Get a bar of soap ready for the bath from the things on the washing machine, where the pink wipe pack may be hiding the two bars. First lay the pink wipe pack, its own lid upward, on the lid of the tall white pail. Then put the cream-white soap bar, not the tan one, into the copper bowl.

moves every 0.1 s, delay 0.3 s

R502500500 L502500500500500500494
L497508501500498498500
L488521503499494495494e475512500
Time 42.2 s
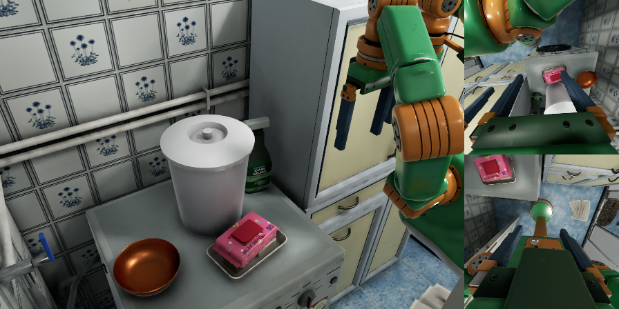C537 R589604421500600500586500551080e637559431 L553596387500600500414500449080e556562343

L479532506499491492500e465519500
L474539508500488491494
L473543508500486492500
L474544507501486493494
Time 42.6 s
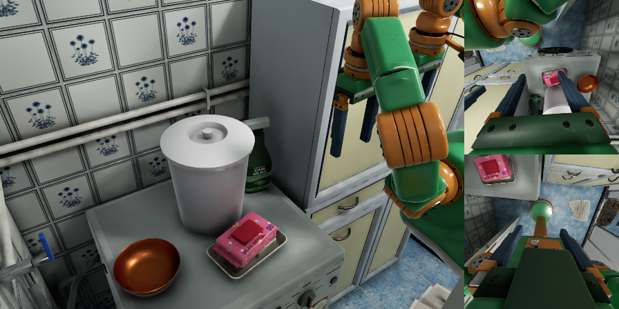C537 R590604421500600500586500551080e637559431 L550603388506600499417504444068e551565343

L475544506502485494500
L476545506502484496494
L475546505503483498500e486528494
L475546505504483499495e489529492
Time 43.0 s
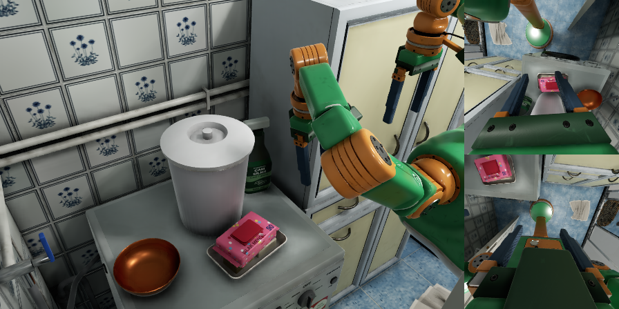C537 R589604421501600500586500551080e637559431 L537622392520598502432515429056e537575343

L475547505505482500500e493528490
L475548504506481502494e500517489
L476548504508480504500e506504489
L477548503510479506494
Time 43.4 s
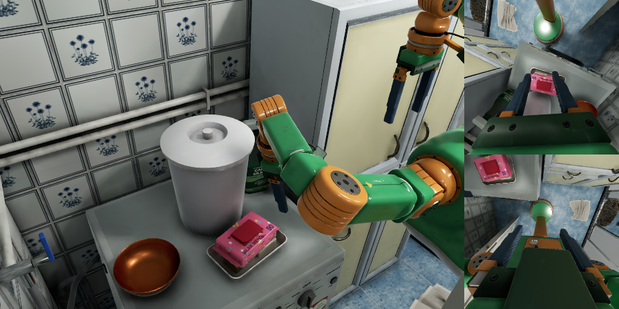C537 R589604421500600500586500551080e637559431 L526643395524596512453522415045e530588340

L478545501511479507500
L480542500512479508494
L482537499513480509500
L484532498513482510494
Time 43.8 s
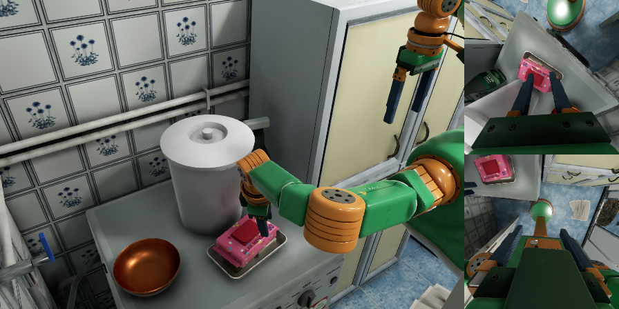C537 R589604421501600500586500551080e638559431 L516665397515594531479533408033e531593336

L487528497513483510500
L490524498514484509497
L492521498516485509500
L492520496516485510500
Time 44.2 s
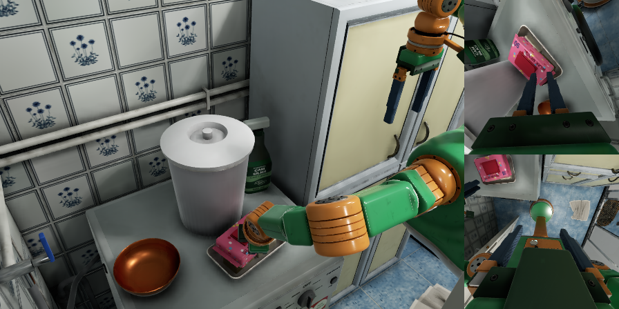C537 R589604421501600500586499551080e637559431 L509681397494586550500550414021e532594335

L492518493517484511500
L494516493518485510500
L496514494520486510500
L497512495522486511500
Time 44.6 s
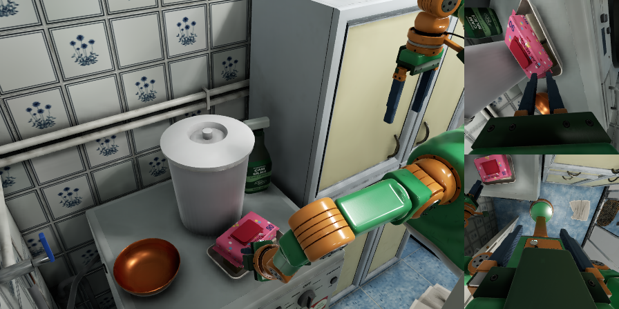C537 R589604421501600500586500551080e637559431 L505691397470569566511571430018e528600338

L499509495523486510500
L501507494525486510500e521556506
L502504493523488509500e526551506
L503502493519490507500
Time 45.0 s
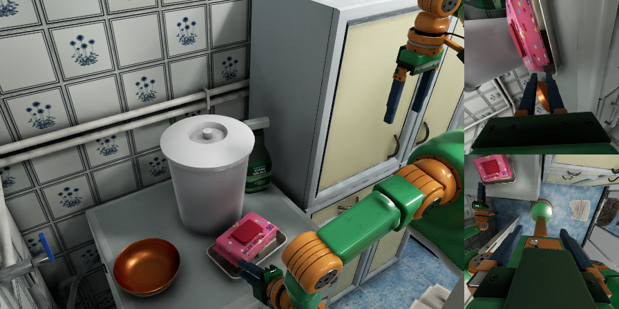C537 R589604421501600500586499551080e637559431 L503697395447540575512591460018e527620340

L502501496512494504500
L501500498505497502500
hold
hold
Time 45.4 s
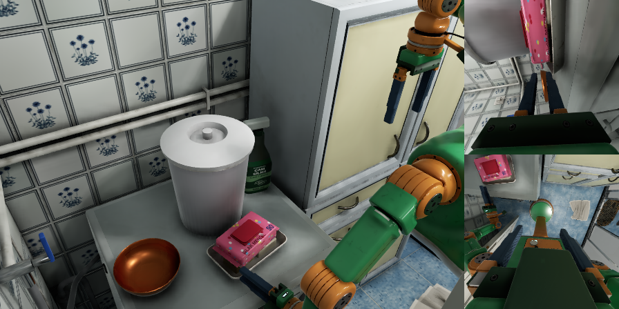C537 R589604421501600500586499551080e637559431 L504699393434511574506599491018e538642343

L495499508501500500500
L489499516503501500500
L485500519
L482501519
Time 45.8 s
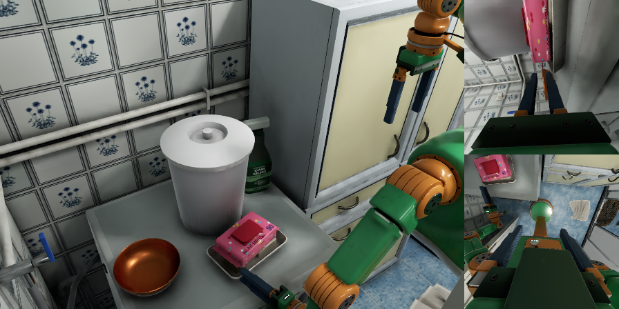C537 R589604421501600500586499551080e637559431 L504699393432506573505600496018e540645344

L481501519
L483500517
R502500499 L492500513
L501500509
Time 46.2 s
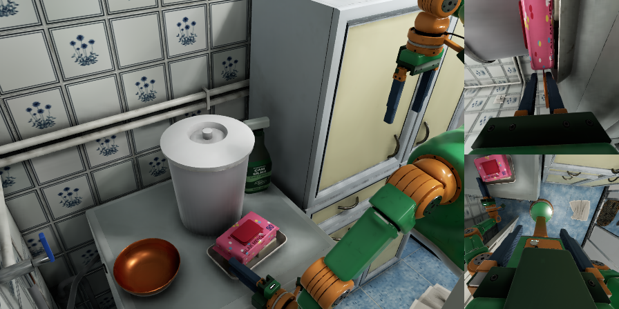C537 R589604421501600500586499551080e637559431 L496700401432504573504600498018e539647348

hold
L502499501
hold
hold
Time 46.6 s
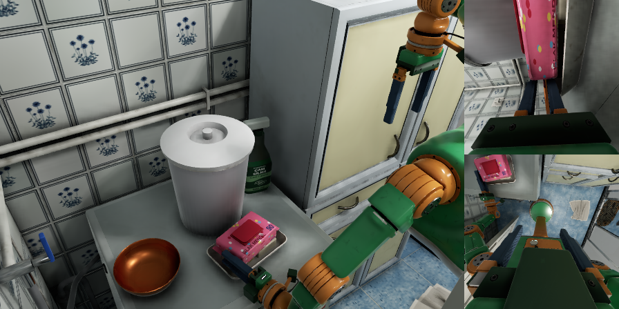C537 R589604421501600500586499551080e637559431 L493700407432505573505600498018e538647352

L501500500500500500482
hold
hold
hold
L502498499
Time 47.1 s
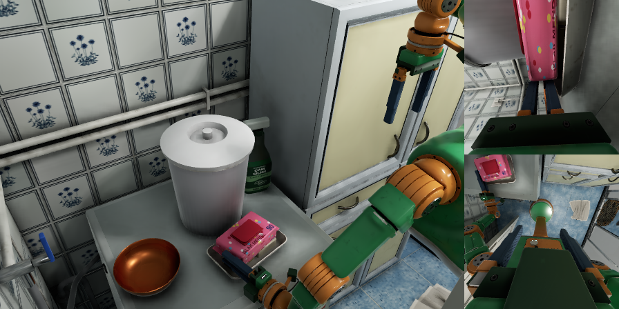C537 R589604421501600500586499551080e637559431 L493700407432505573505600498003e538647352

hold
hold
hold
hold
L502498500
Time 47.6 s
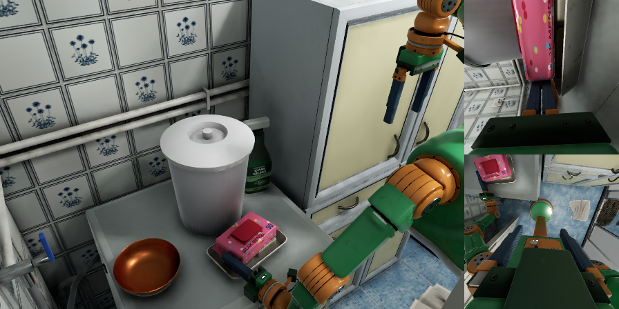C537 R589604421501600500586499551080e637559431 L493700407432505573504600497002e538647352

L503497500
hold
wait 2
L501485496501501500500
L499470493501504500500
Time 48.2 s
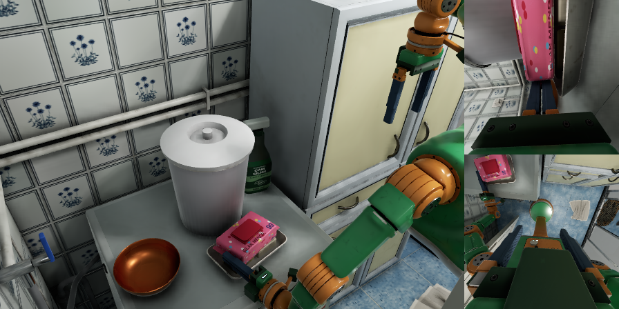C537 R589604421501600500586499551080e637559431 L493700407432505573504600497002e538647351

L496458491502509500500
L495450491502513500500
L494445494502515501500
L493444497502516502500
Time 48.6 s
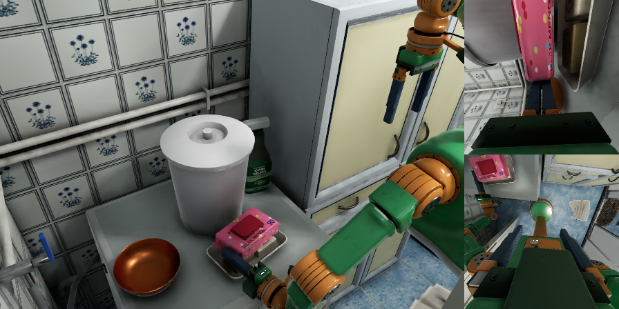C537 R589604421501600500586499551080e637559431 L493694405434506575505600497002e534641347

L493444499502516501500
L494444501503515501500
L494444503503512501500
L493445505503508501500
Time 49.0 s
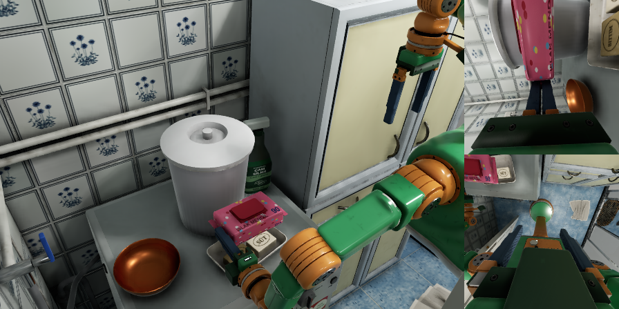C537 R589604420501600500586499551080e637559431 L490671402453505588504600496002e527619340

L492445509
L490448514503498500500
L486454524503493500500
L482463532503490501500
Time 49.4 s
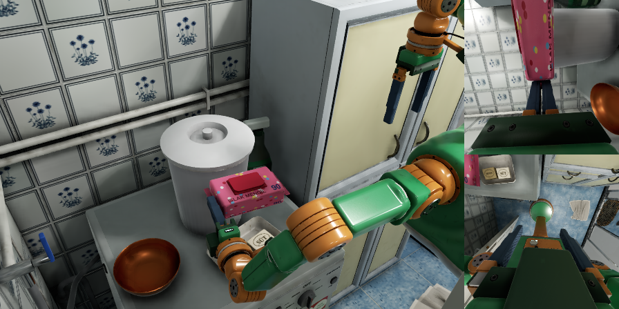C537 R589604421501600500586499551080e638559431 L485645404471503596503600498002e528601339

L480475539503489501500
L480486544502490500500
L480495546502493499500
L481502545502495499500
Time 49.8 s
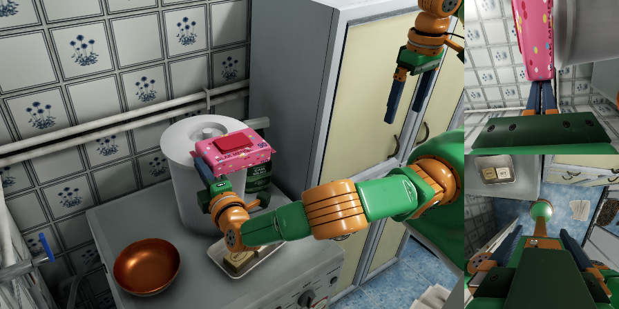C537 R589604421501600500586499551080e638559431 L477627416459500591501600500002e531590338

L482505540502497499500
L487507535
L495510524
L501512512501500499500
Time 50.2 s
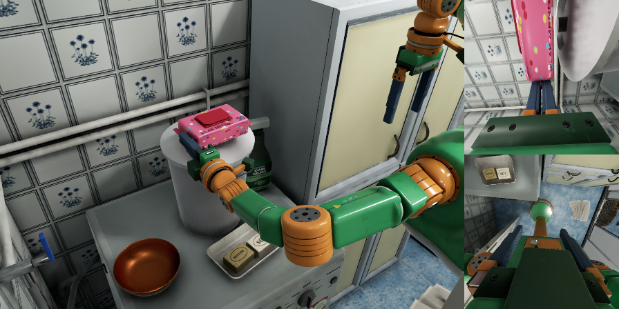C537 R589604421501600500586499551080e638559431 L469625435450499587500600501002e525608342

L504508504
L504502500
Le499499502
L503499500501500499500
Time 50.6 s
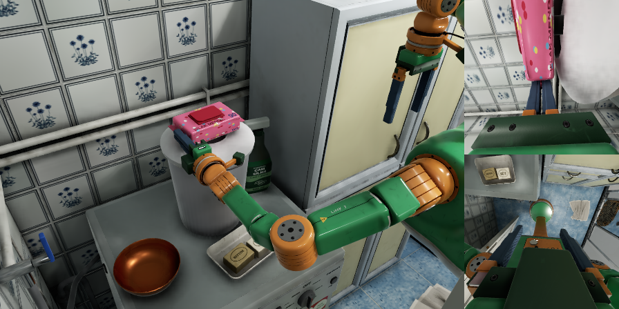C537 R589604421501600500586499551080e638559431 L464630446450499586500600502002e524623352

hold
hold
hold
hold
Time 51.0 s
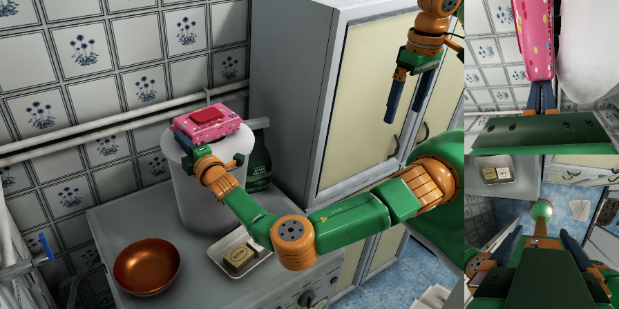C537 R589604421501600500586499551080e638559431 L464630446450499586501600502002e523624352

L504499500
L504502500
L503504500
L503498500
hold
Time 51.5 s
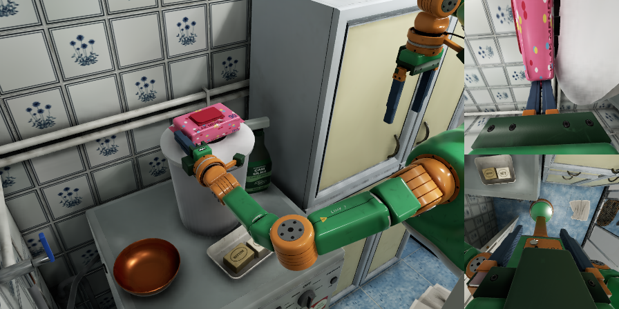C537 R589604421501600500586499551080e638559431 L464630446450499586501600502002e523624352

hold
hold
hold
hold
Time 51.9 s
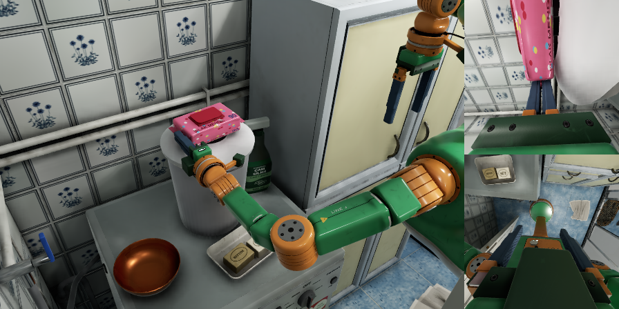C537 R589604421501600500586499551080e638559431 L464631446450499586501600502002e523624353

L504498499500500500522
hold
hold
hold
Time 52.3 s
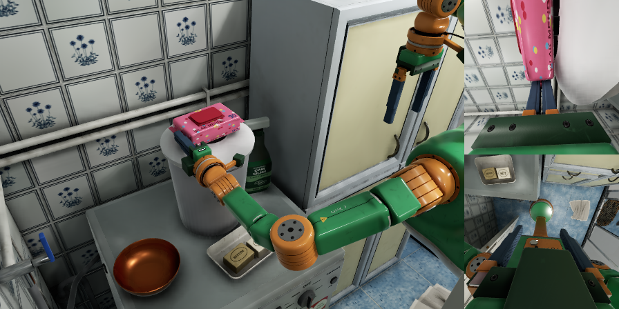C537 R589604421501600500586499551080e638559431 L464630446450499586501600502004e523624352

L503499499500499500504
L504498491
L507497481500500500507
L515496472
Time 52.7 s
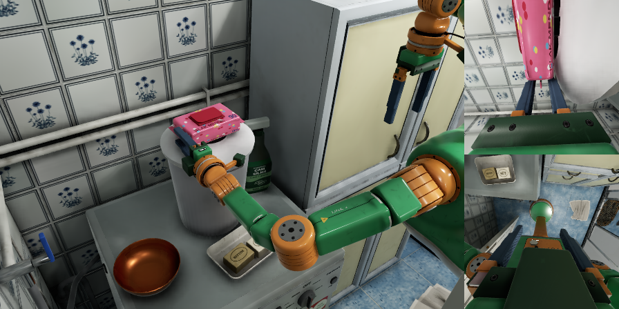C537 R589604421501600500586499551080e638559431 L464630446450499586501600502028e523624352

L522496466500500501505
L522497468
L518498475
L511499486
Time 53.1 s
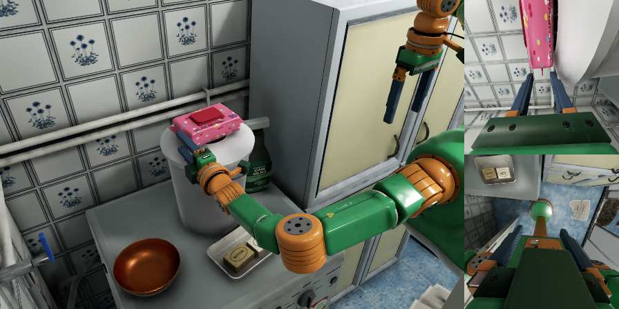C537 R589604421501600500586499551080e638559431 L468630436449499586502600502040e524616345

L505499495
hold
hold
hold
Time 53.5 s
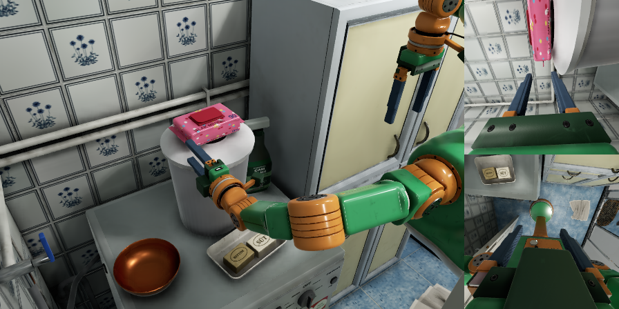C537 R589604421501600500586499551080e637559431 L473629427449499586501600502040e526599341

hold
L503500500
hold
hold
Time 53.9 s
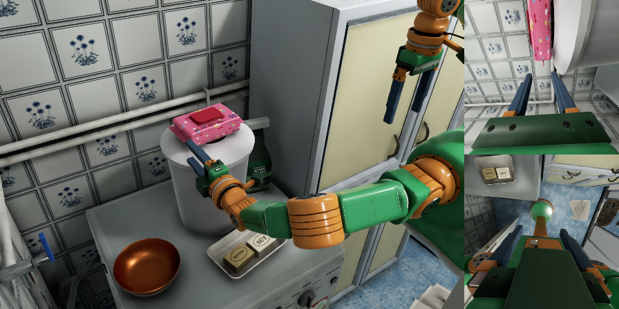C537 R589604421501600500586499551080e637559431 L473629426449499586501600502040e527598341

hold
hold
L510504492506499502503
L518510485513498503504
L524515481519496503500
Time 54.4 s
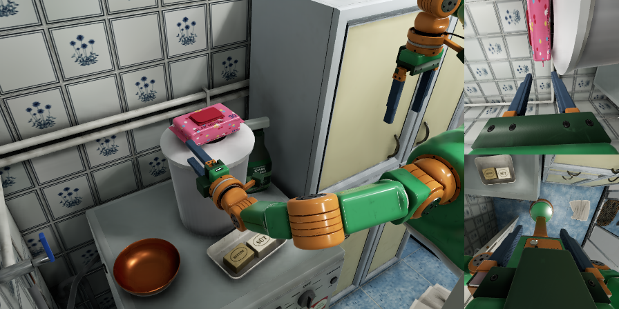C537 R589604421501600500586499551080e637559431 L473630427449499586501600502040e526599341

L528520479524495501500
L531525481526494497500
L531527485527493494504
L528527491527492490500
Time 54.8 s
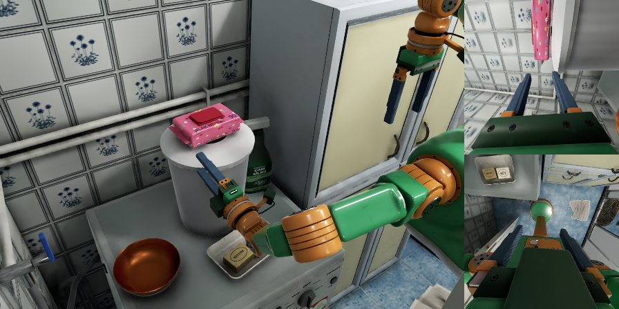C537 R589604421501600500586499551080e637559431 L479634421446483582498598520044e526605341

L526528495525492487500
L523527498523492485500
L520526500522492483505
L517525501520491482500
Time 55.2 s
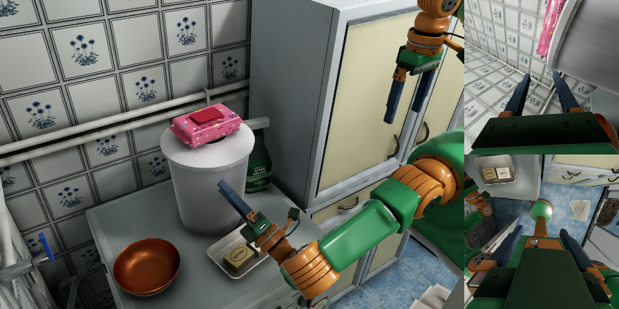C537 R589604421501600500586499551080e637559431 L493647414432458561505579561048e529630344

L516525503518490481500
L514524504518489480500
L513523505517489480504e527521521
L512522505516488480500e528518521
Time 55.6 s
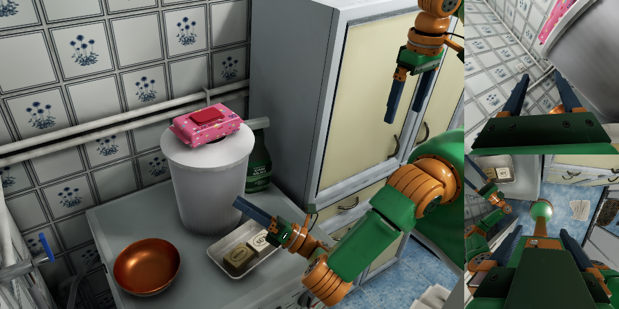C537 R589604421501600500586499551080e637559431 L501658414414463536513553584053e540649351

L512521505516487480500e529515522
L511520505515487480500e528511524
L510519505514486479504e528508525
L510518505514485480500e525505527
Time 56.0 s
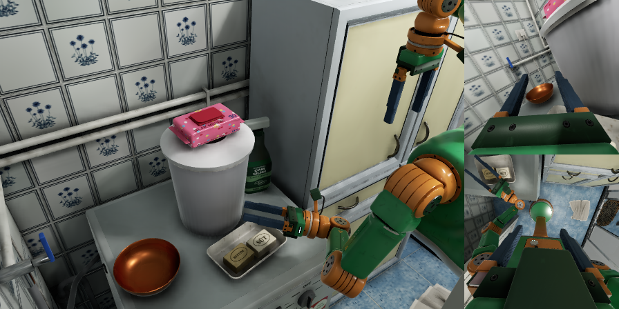C537 R589604421501600500586499551080e637559431 L506668416402487512508526596057e552658361

L510517505514485480500e523501529
L509515505514484480500e520497530
L509514505513483480500e518493533
L509513505512483481500
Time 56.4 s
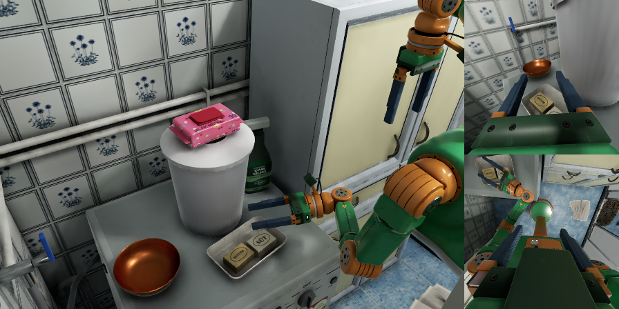C537 R589604421501600500586499551080e637559431 L510676419402518490490505599061e565662372

L509512505512483482500
L508510504511484483500
L507507503509485485500
L506505503507487487500
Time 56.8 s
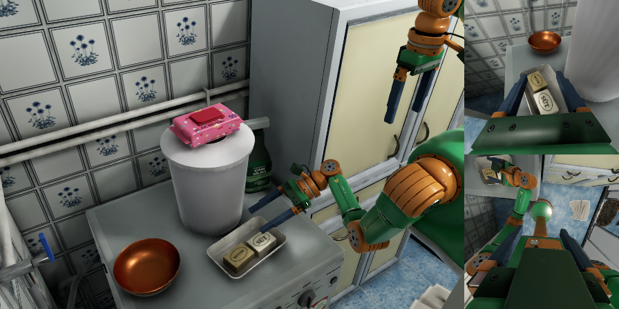C537 R589604421501600500586499551080e637559431 L513683421418550472464494593061e572659386

L505504502506489489500
L504503501504493493500
hold
hold
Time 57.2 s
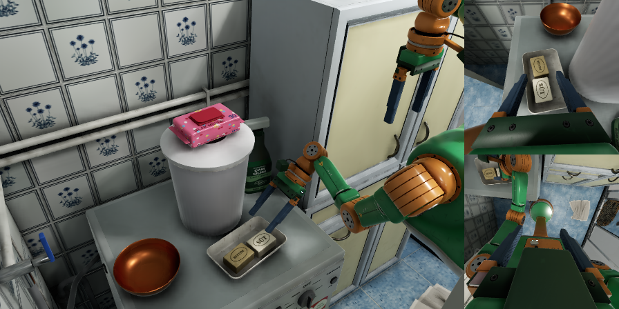C537 R589604421501600500586499551080e637559431 L515686423437569464445493583061e571654397

hold
hold
L499499499
L498500498
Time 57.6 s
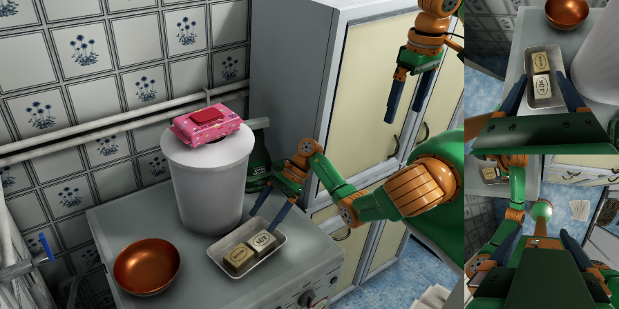C537 R589604421501600500586499551080e637559431 L516687423444574463440494580061e570652399

hold
hold
hold
R502501499 L501501500
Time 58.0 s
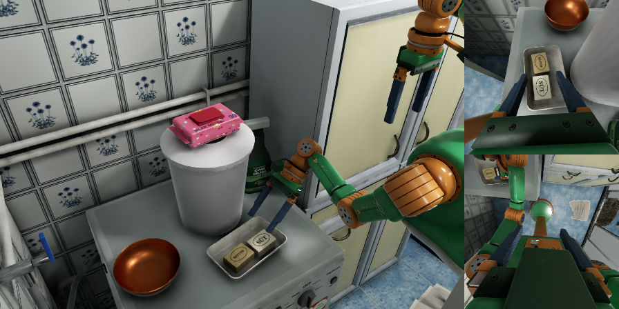C537 R589604421501600500586499551080e637559431 L515687423444574463440494580061e569652399

R502507499e499508501 L501507500e501506501
R501516499e499517500 L501515499e502516501
R501522500e499522500 L501520499e501521501
R501523500e500522501 L501522500e500521500
R501521499e500521501 L501521500e499520500
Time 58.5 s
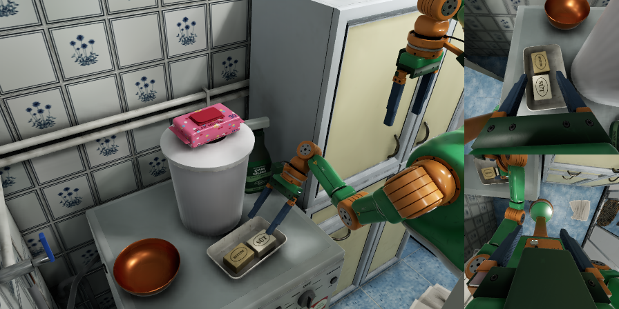C537 R589607421501600500586499551080e637560431 L515689423444574463440494580061e569653399

R502515499e499519499 L501515499e499518501
R502507499 L501507499
hold
hold
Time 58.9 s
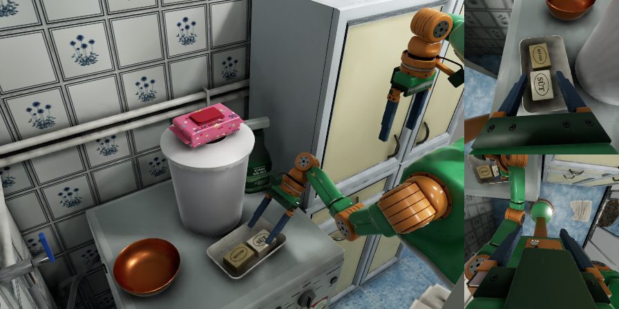C537 R589616421501600500586500551080e637570431 L515699423444574463440494580061e570663399

hold
hold
L502511500
L503521501
L503523501
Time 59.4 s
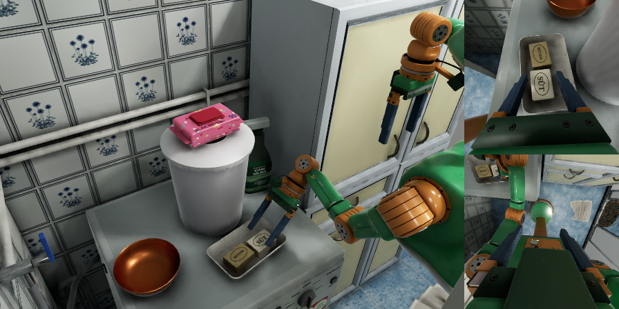C537 R589617421501600500586499551080e637572431 L516700423444574463440494580061e570665399

L502519500501500500500
L501511499
L501504499501500500500
hold
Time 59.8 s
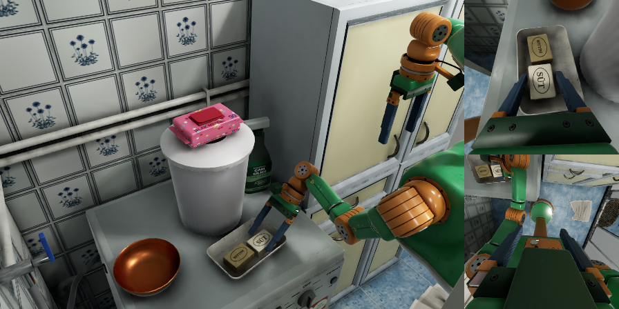C537 R589617421501600500586499551080e637572431 L516707424444574462440495580061e570665399

L501500499
hold
L501500499500500500460
L501500499500500500460
L501500499500500500460
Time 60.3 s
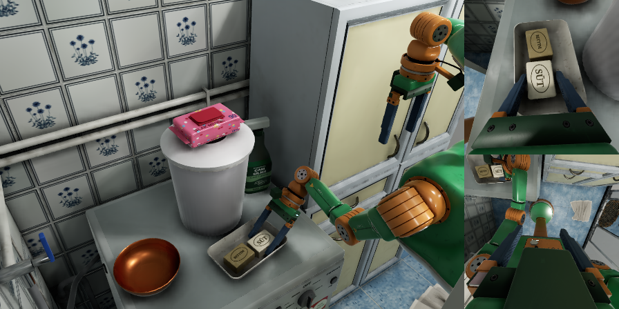C537 R589617421501600500586499551080e637572431 L516710424443574463440494580061e570666398

L501500499500500500490
L501500500500500500490
L501500500501500500490
hold
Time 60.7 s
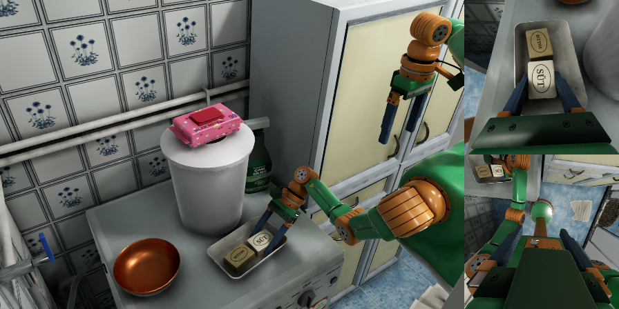C537 R589617421501600500586499551080e637572431 L516710423444574463440494580051e570666398

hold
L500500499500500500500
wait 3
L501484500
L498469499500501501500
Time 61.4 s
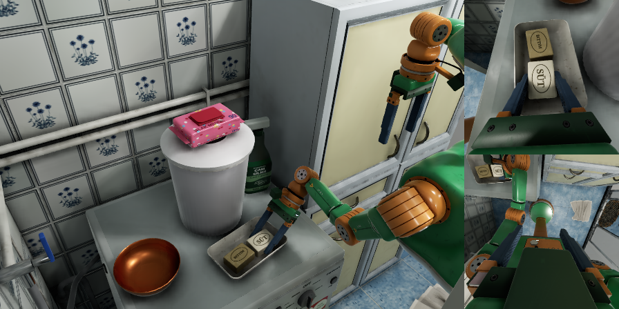C537 R590617421501600500586500551080e637572431 L516710424444574463440494580051e570666398

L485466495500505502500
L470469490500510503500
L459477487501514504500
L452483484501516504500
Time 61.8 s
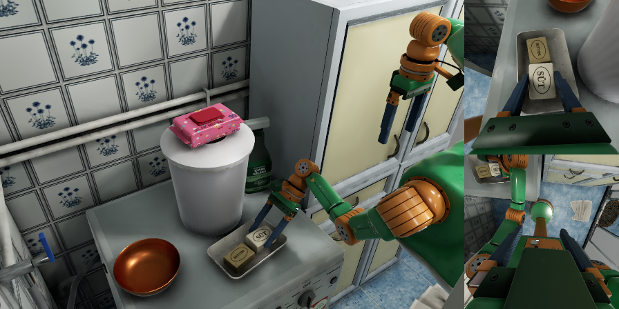C537 R589617421501600500586499551080e637572431 L515702423443574465441493581052e570666398

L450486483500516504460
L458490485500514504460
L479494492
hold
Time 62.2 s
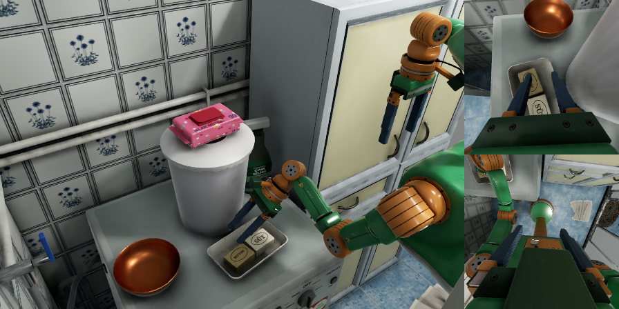C537 R589617421500600500586500551080e637572431 L496692418434572479460490591041e562669392

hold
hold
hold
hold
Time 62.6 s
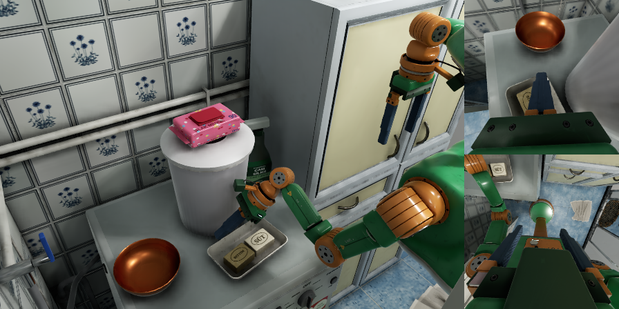C537 R589617421501600500586499551080e637572431 L487690416431571485469489594000e557669387

L513500499503494503522
L526500500505488505540
L535503504505486504540
L541508509503485502540
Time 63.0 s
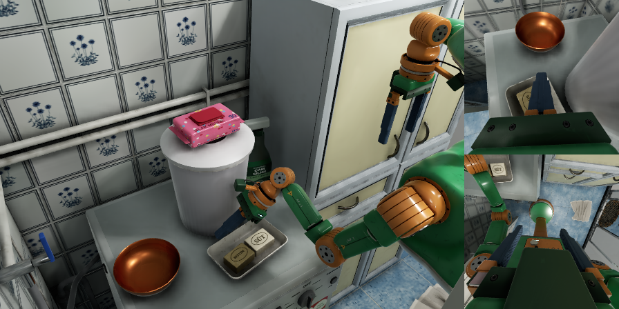C537 R589617421501600500586499551080e637572431 L488690415430570485467488594000e557669386

L541513514499487498521
L537515517496491493500
L528513515495494491500
L519509512495497492500
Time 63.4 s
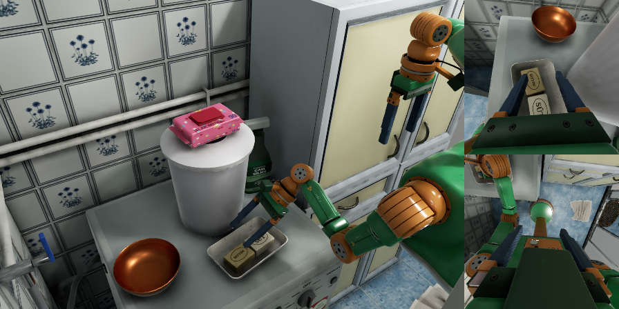C537 R590617421501600500586499551080e637572431 L504693418431568474450481584061e566670390

L510504507497499495500
hold
hold
L501500499
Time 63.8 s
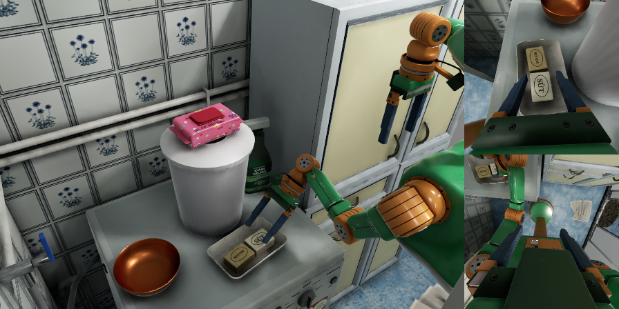C537 R589617421501600500586499551080e637572431 L514698424441572464442493581061e569665399

L501502499
L503508499500501499500
L504515499500502499500
L503519499
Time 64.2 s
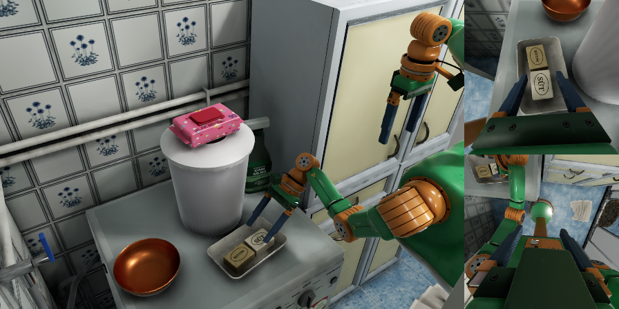C537 R589617421501600500586499551080e637572431 L514698424441573464442494581061e569665400

L502520499
L502517499
L502513499
L501507500
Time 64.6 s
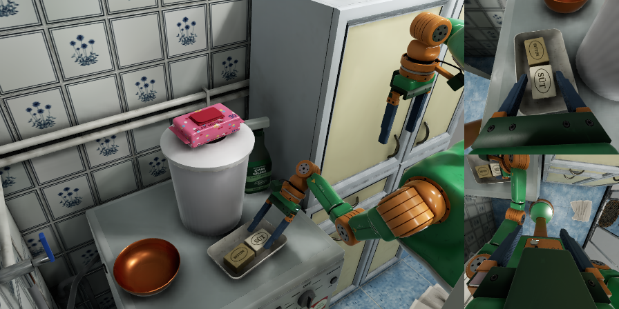C537 R589617421501600500586499551080e637572431 L515705424441573465443494582061e570666398

hold
hold
L501499499501500500460
L501499499500500500460
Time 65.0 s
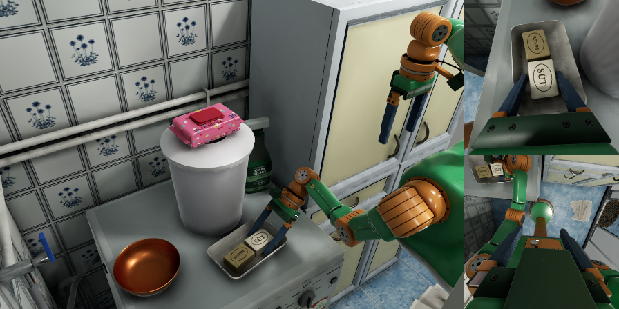C537 R589617421501600500586499551080e637572431 L515710424441573465443494582061e570666398

L501500499500500500460
L501500499500500500490
L501500499500500500490
L501500499500500500490
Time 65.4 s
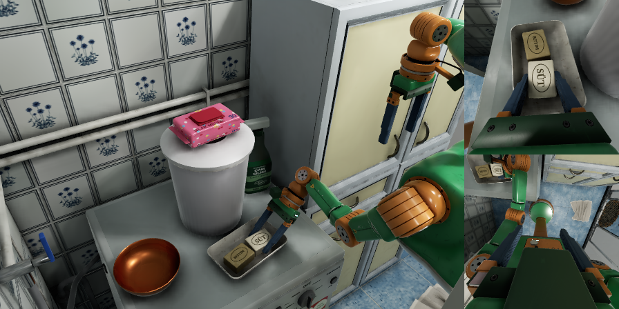C537 R589617421501600500586499551080e637572431 L515710424442573465443494582051e570666398

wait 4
L501484500
L498470499500501501500
L487467496500506500500
L474470492500511500500
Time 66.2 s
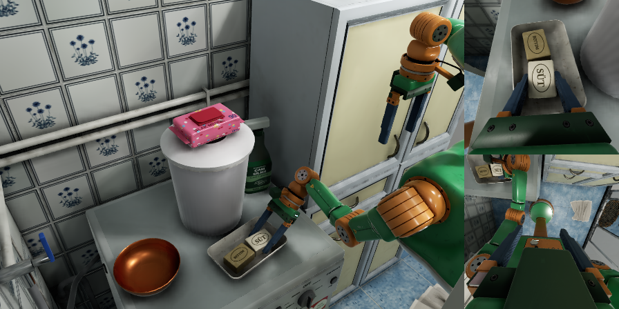C537 R589617421501600500586499551080e637572431 L515709424442573465443495582051e570666398

L464478488500514500500
L457484486500517501500
L453488485501518501500
L452490484501517501500
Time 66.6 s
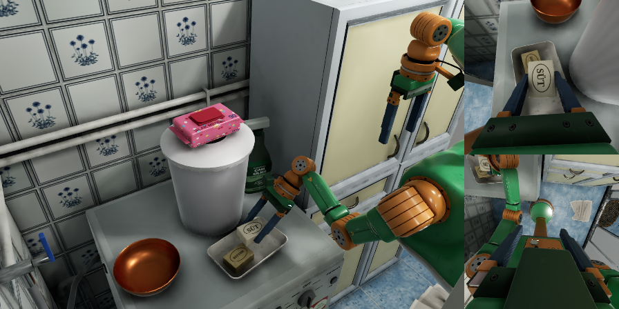C537 R590617421500600500586500551080e637572431 L507696422439574473453494588051e567667396

L452491484501516501500
L452493485501515502500
L452496484500513502500e475492483
L452498483500512502500e476489485
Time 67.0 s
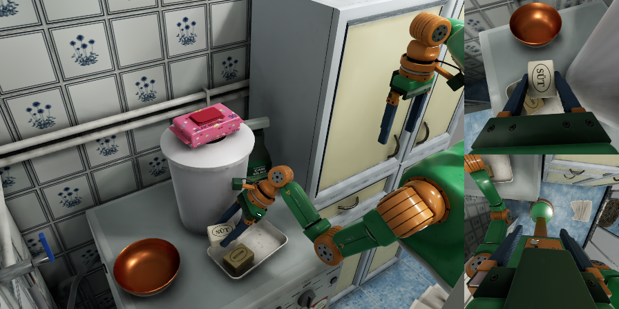C537 R589617421501600500586500551080e637572431 L486691416435575490478494597051e556669387

L452501483501511503500e476487486
L453505483501509503500
L457511484500507503500
L462517485500505503500
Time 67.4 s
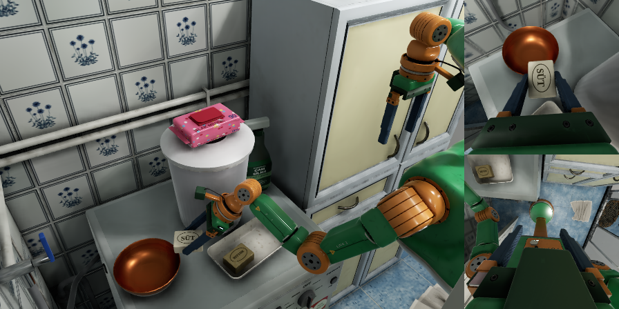C537 R589617421500600500586500551080e638572431 L464691410433574503498494600051e544665380

L473523487500503503500
L485528490
L495524494
L501517497
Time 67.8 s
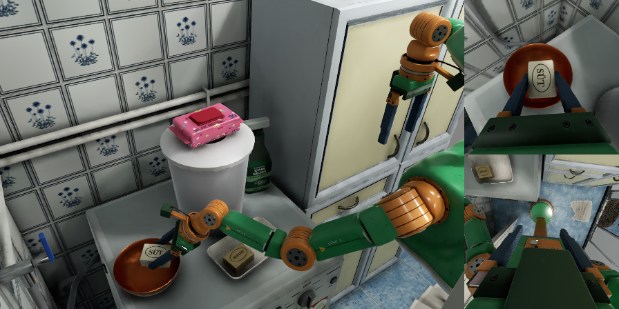C537 R589617421500600500586500551080e638572431 L445698404431572510508494599051e534657376

L504508499
hold
hold
hold
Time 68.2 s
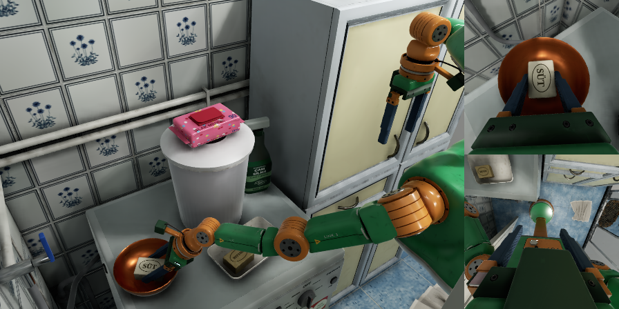C537 R589617421501600500586499551080e638572431 L441707402430571510509494599051e530651378

hold
hold
L503498500
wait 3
L503499499
L503501499
L503503500
L503503500
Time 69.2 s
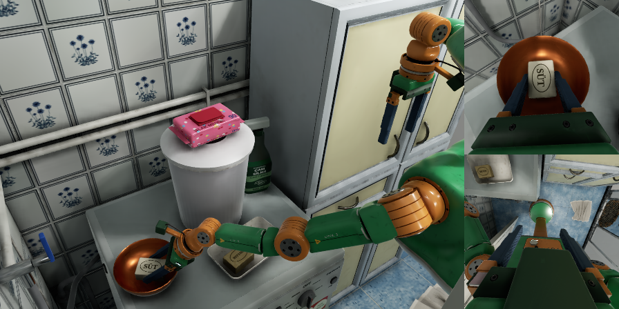C537 R589617421501600500586499551080e638572431 L442707402430571510509494599051e530652378

L503503499
L503498499
hold
hold
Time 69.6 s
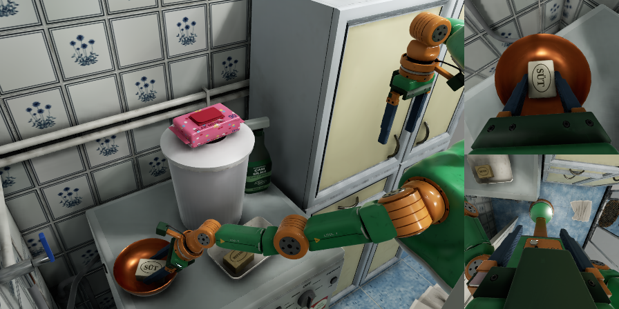C537 R589617421501600500586499551080e638572431 L442709402430571510509494599051e530651379

hold
hold
hold
L503498499500500500513
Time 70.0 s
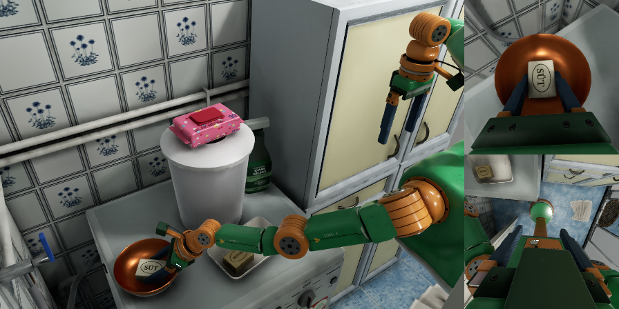C537 R589617421501600500586499551080e638572431 L442709402431571510509494599051e530651379

hold
hold
hold
L503495499
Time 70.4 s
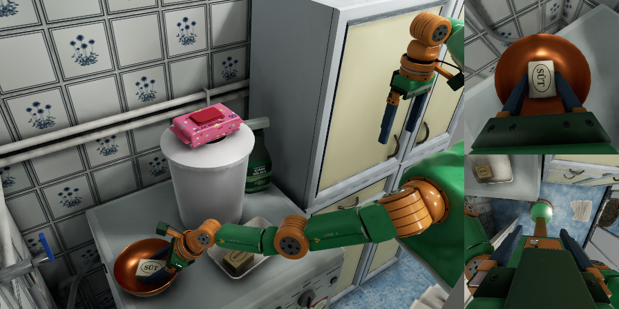C537 R589617421501600500586499551080e638572431 L442709402431571510509494599063e530651379

L505485499
L510474499500500501505
L518467498
L526464496500501500507
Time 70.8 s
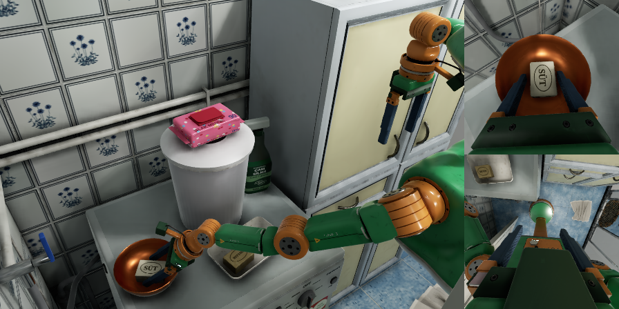C537 R589617421501600500586499551080e638572431 L442708402431571510509494599064e530651378

L530465496
L529469497500500500504e511510492
L524476497e507507497
L517483498
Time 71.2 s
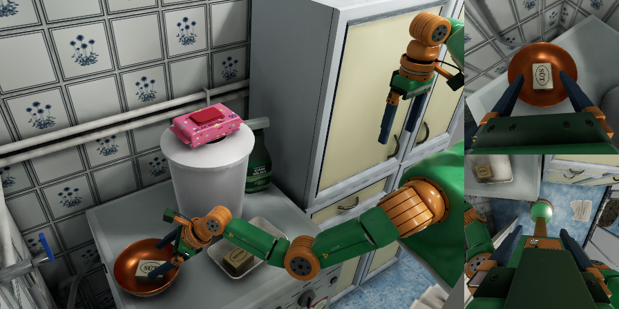C537 R589617421501600500586499551080e638572431 L449695401430571511509494599076e536660371

L509492499
hold
L501499499
hold
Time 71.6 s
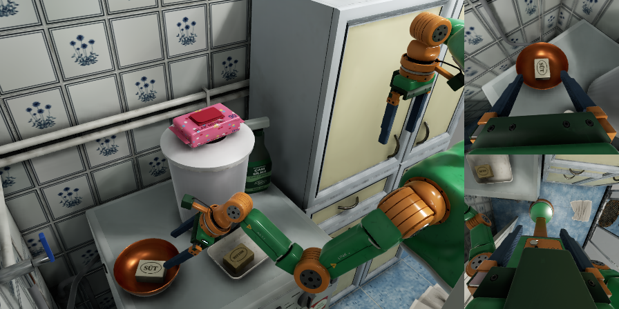C537 R589617421501600500586499551080e637572431 L459684400430571511509493599080e540664368

hold
hold
hold
hold
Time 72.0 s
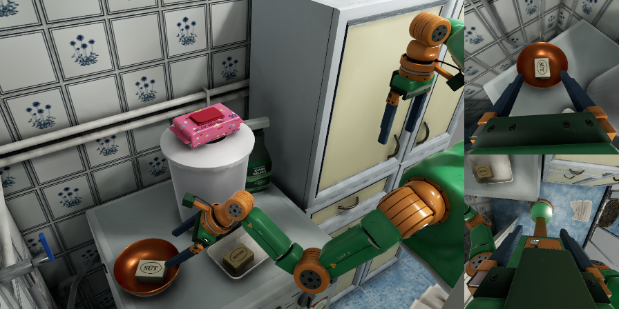C537 R589617421501600500586499551080e637572431 L460683399430571511509494599080e539664367

hold
hold
hold
hold
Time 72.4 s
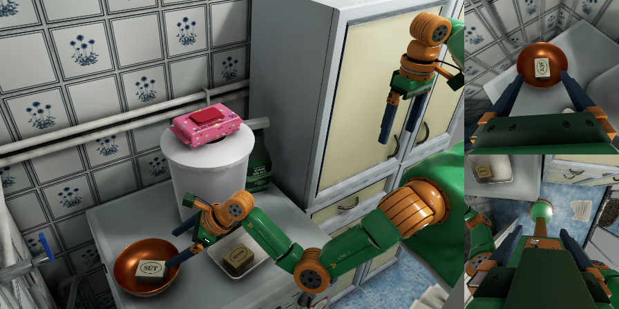C537 R589617421501600500586499551080e638572431 L460683400430571511509494599080e539664368

hold
hold
hold
hold
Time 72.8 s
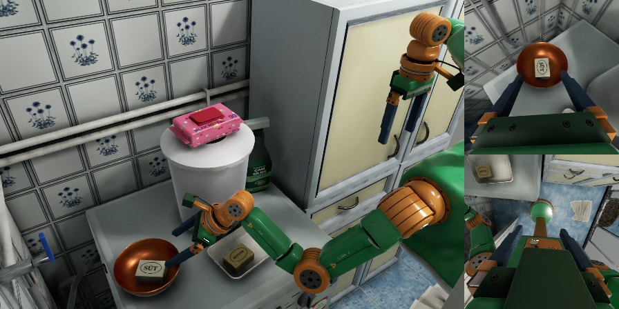C537 R589617421501600500586499551080e638572431 L460683400430571511509494599080e539664368

done
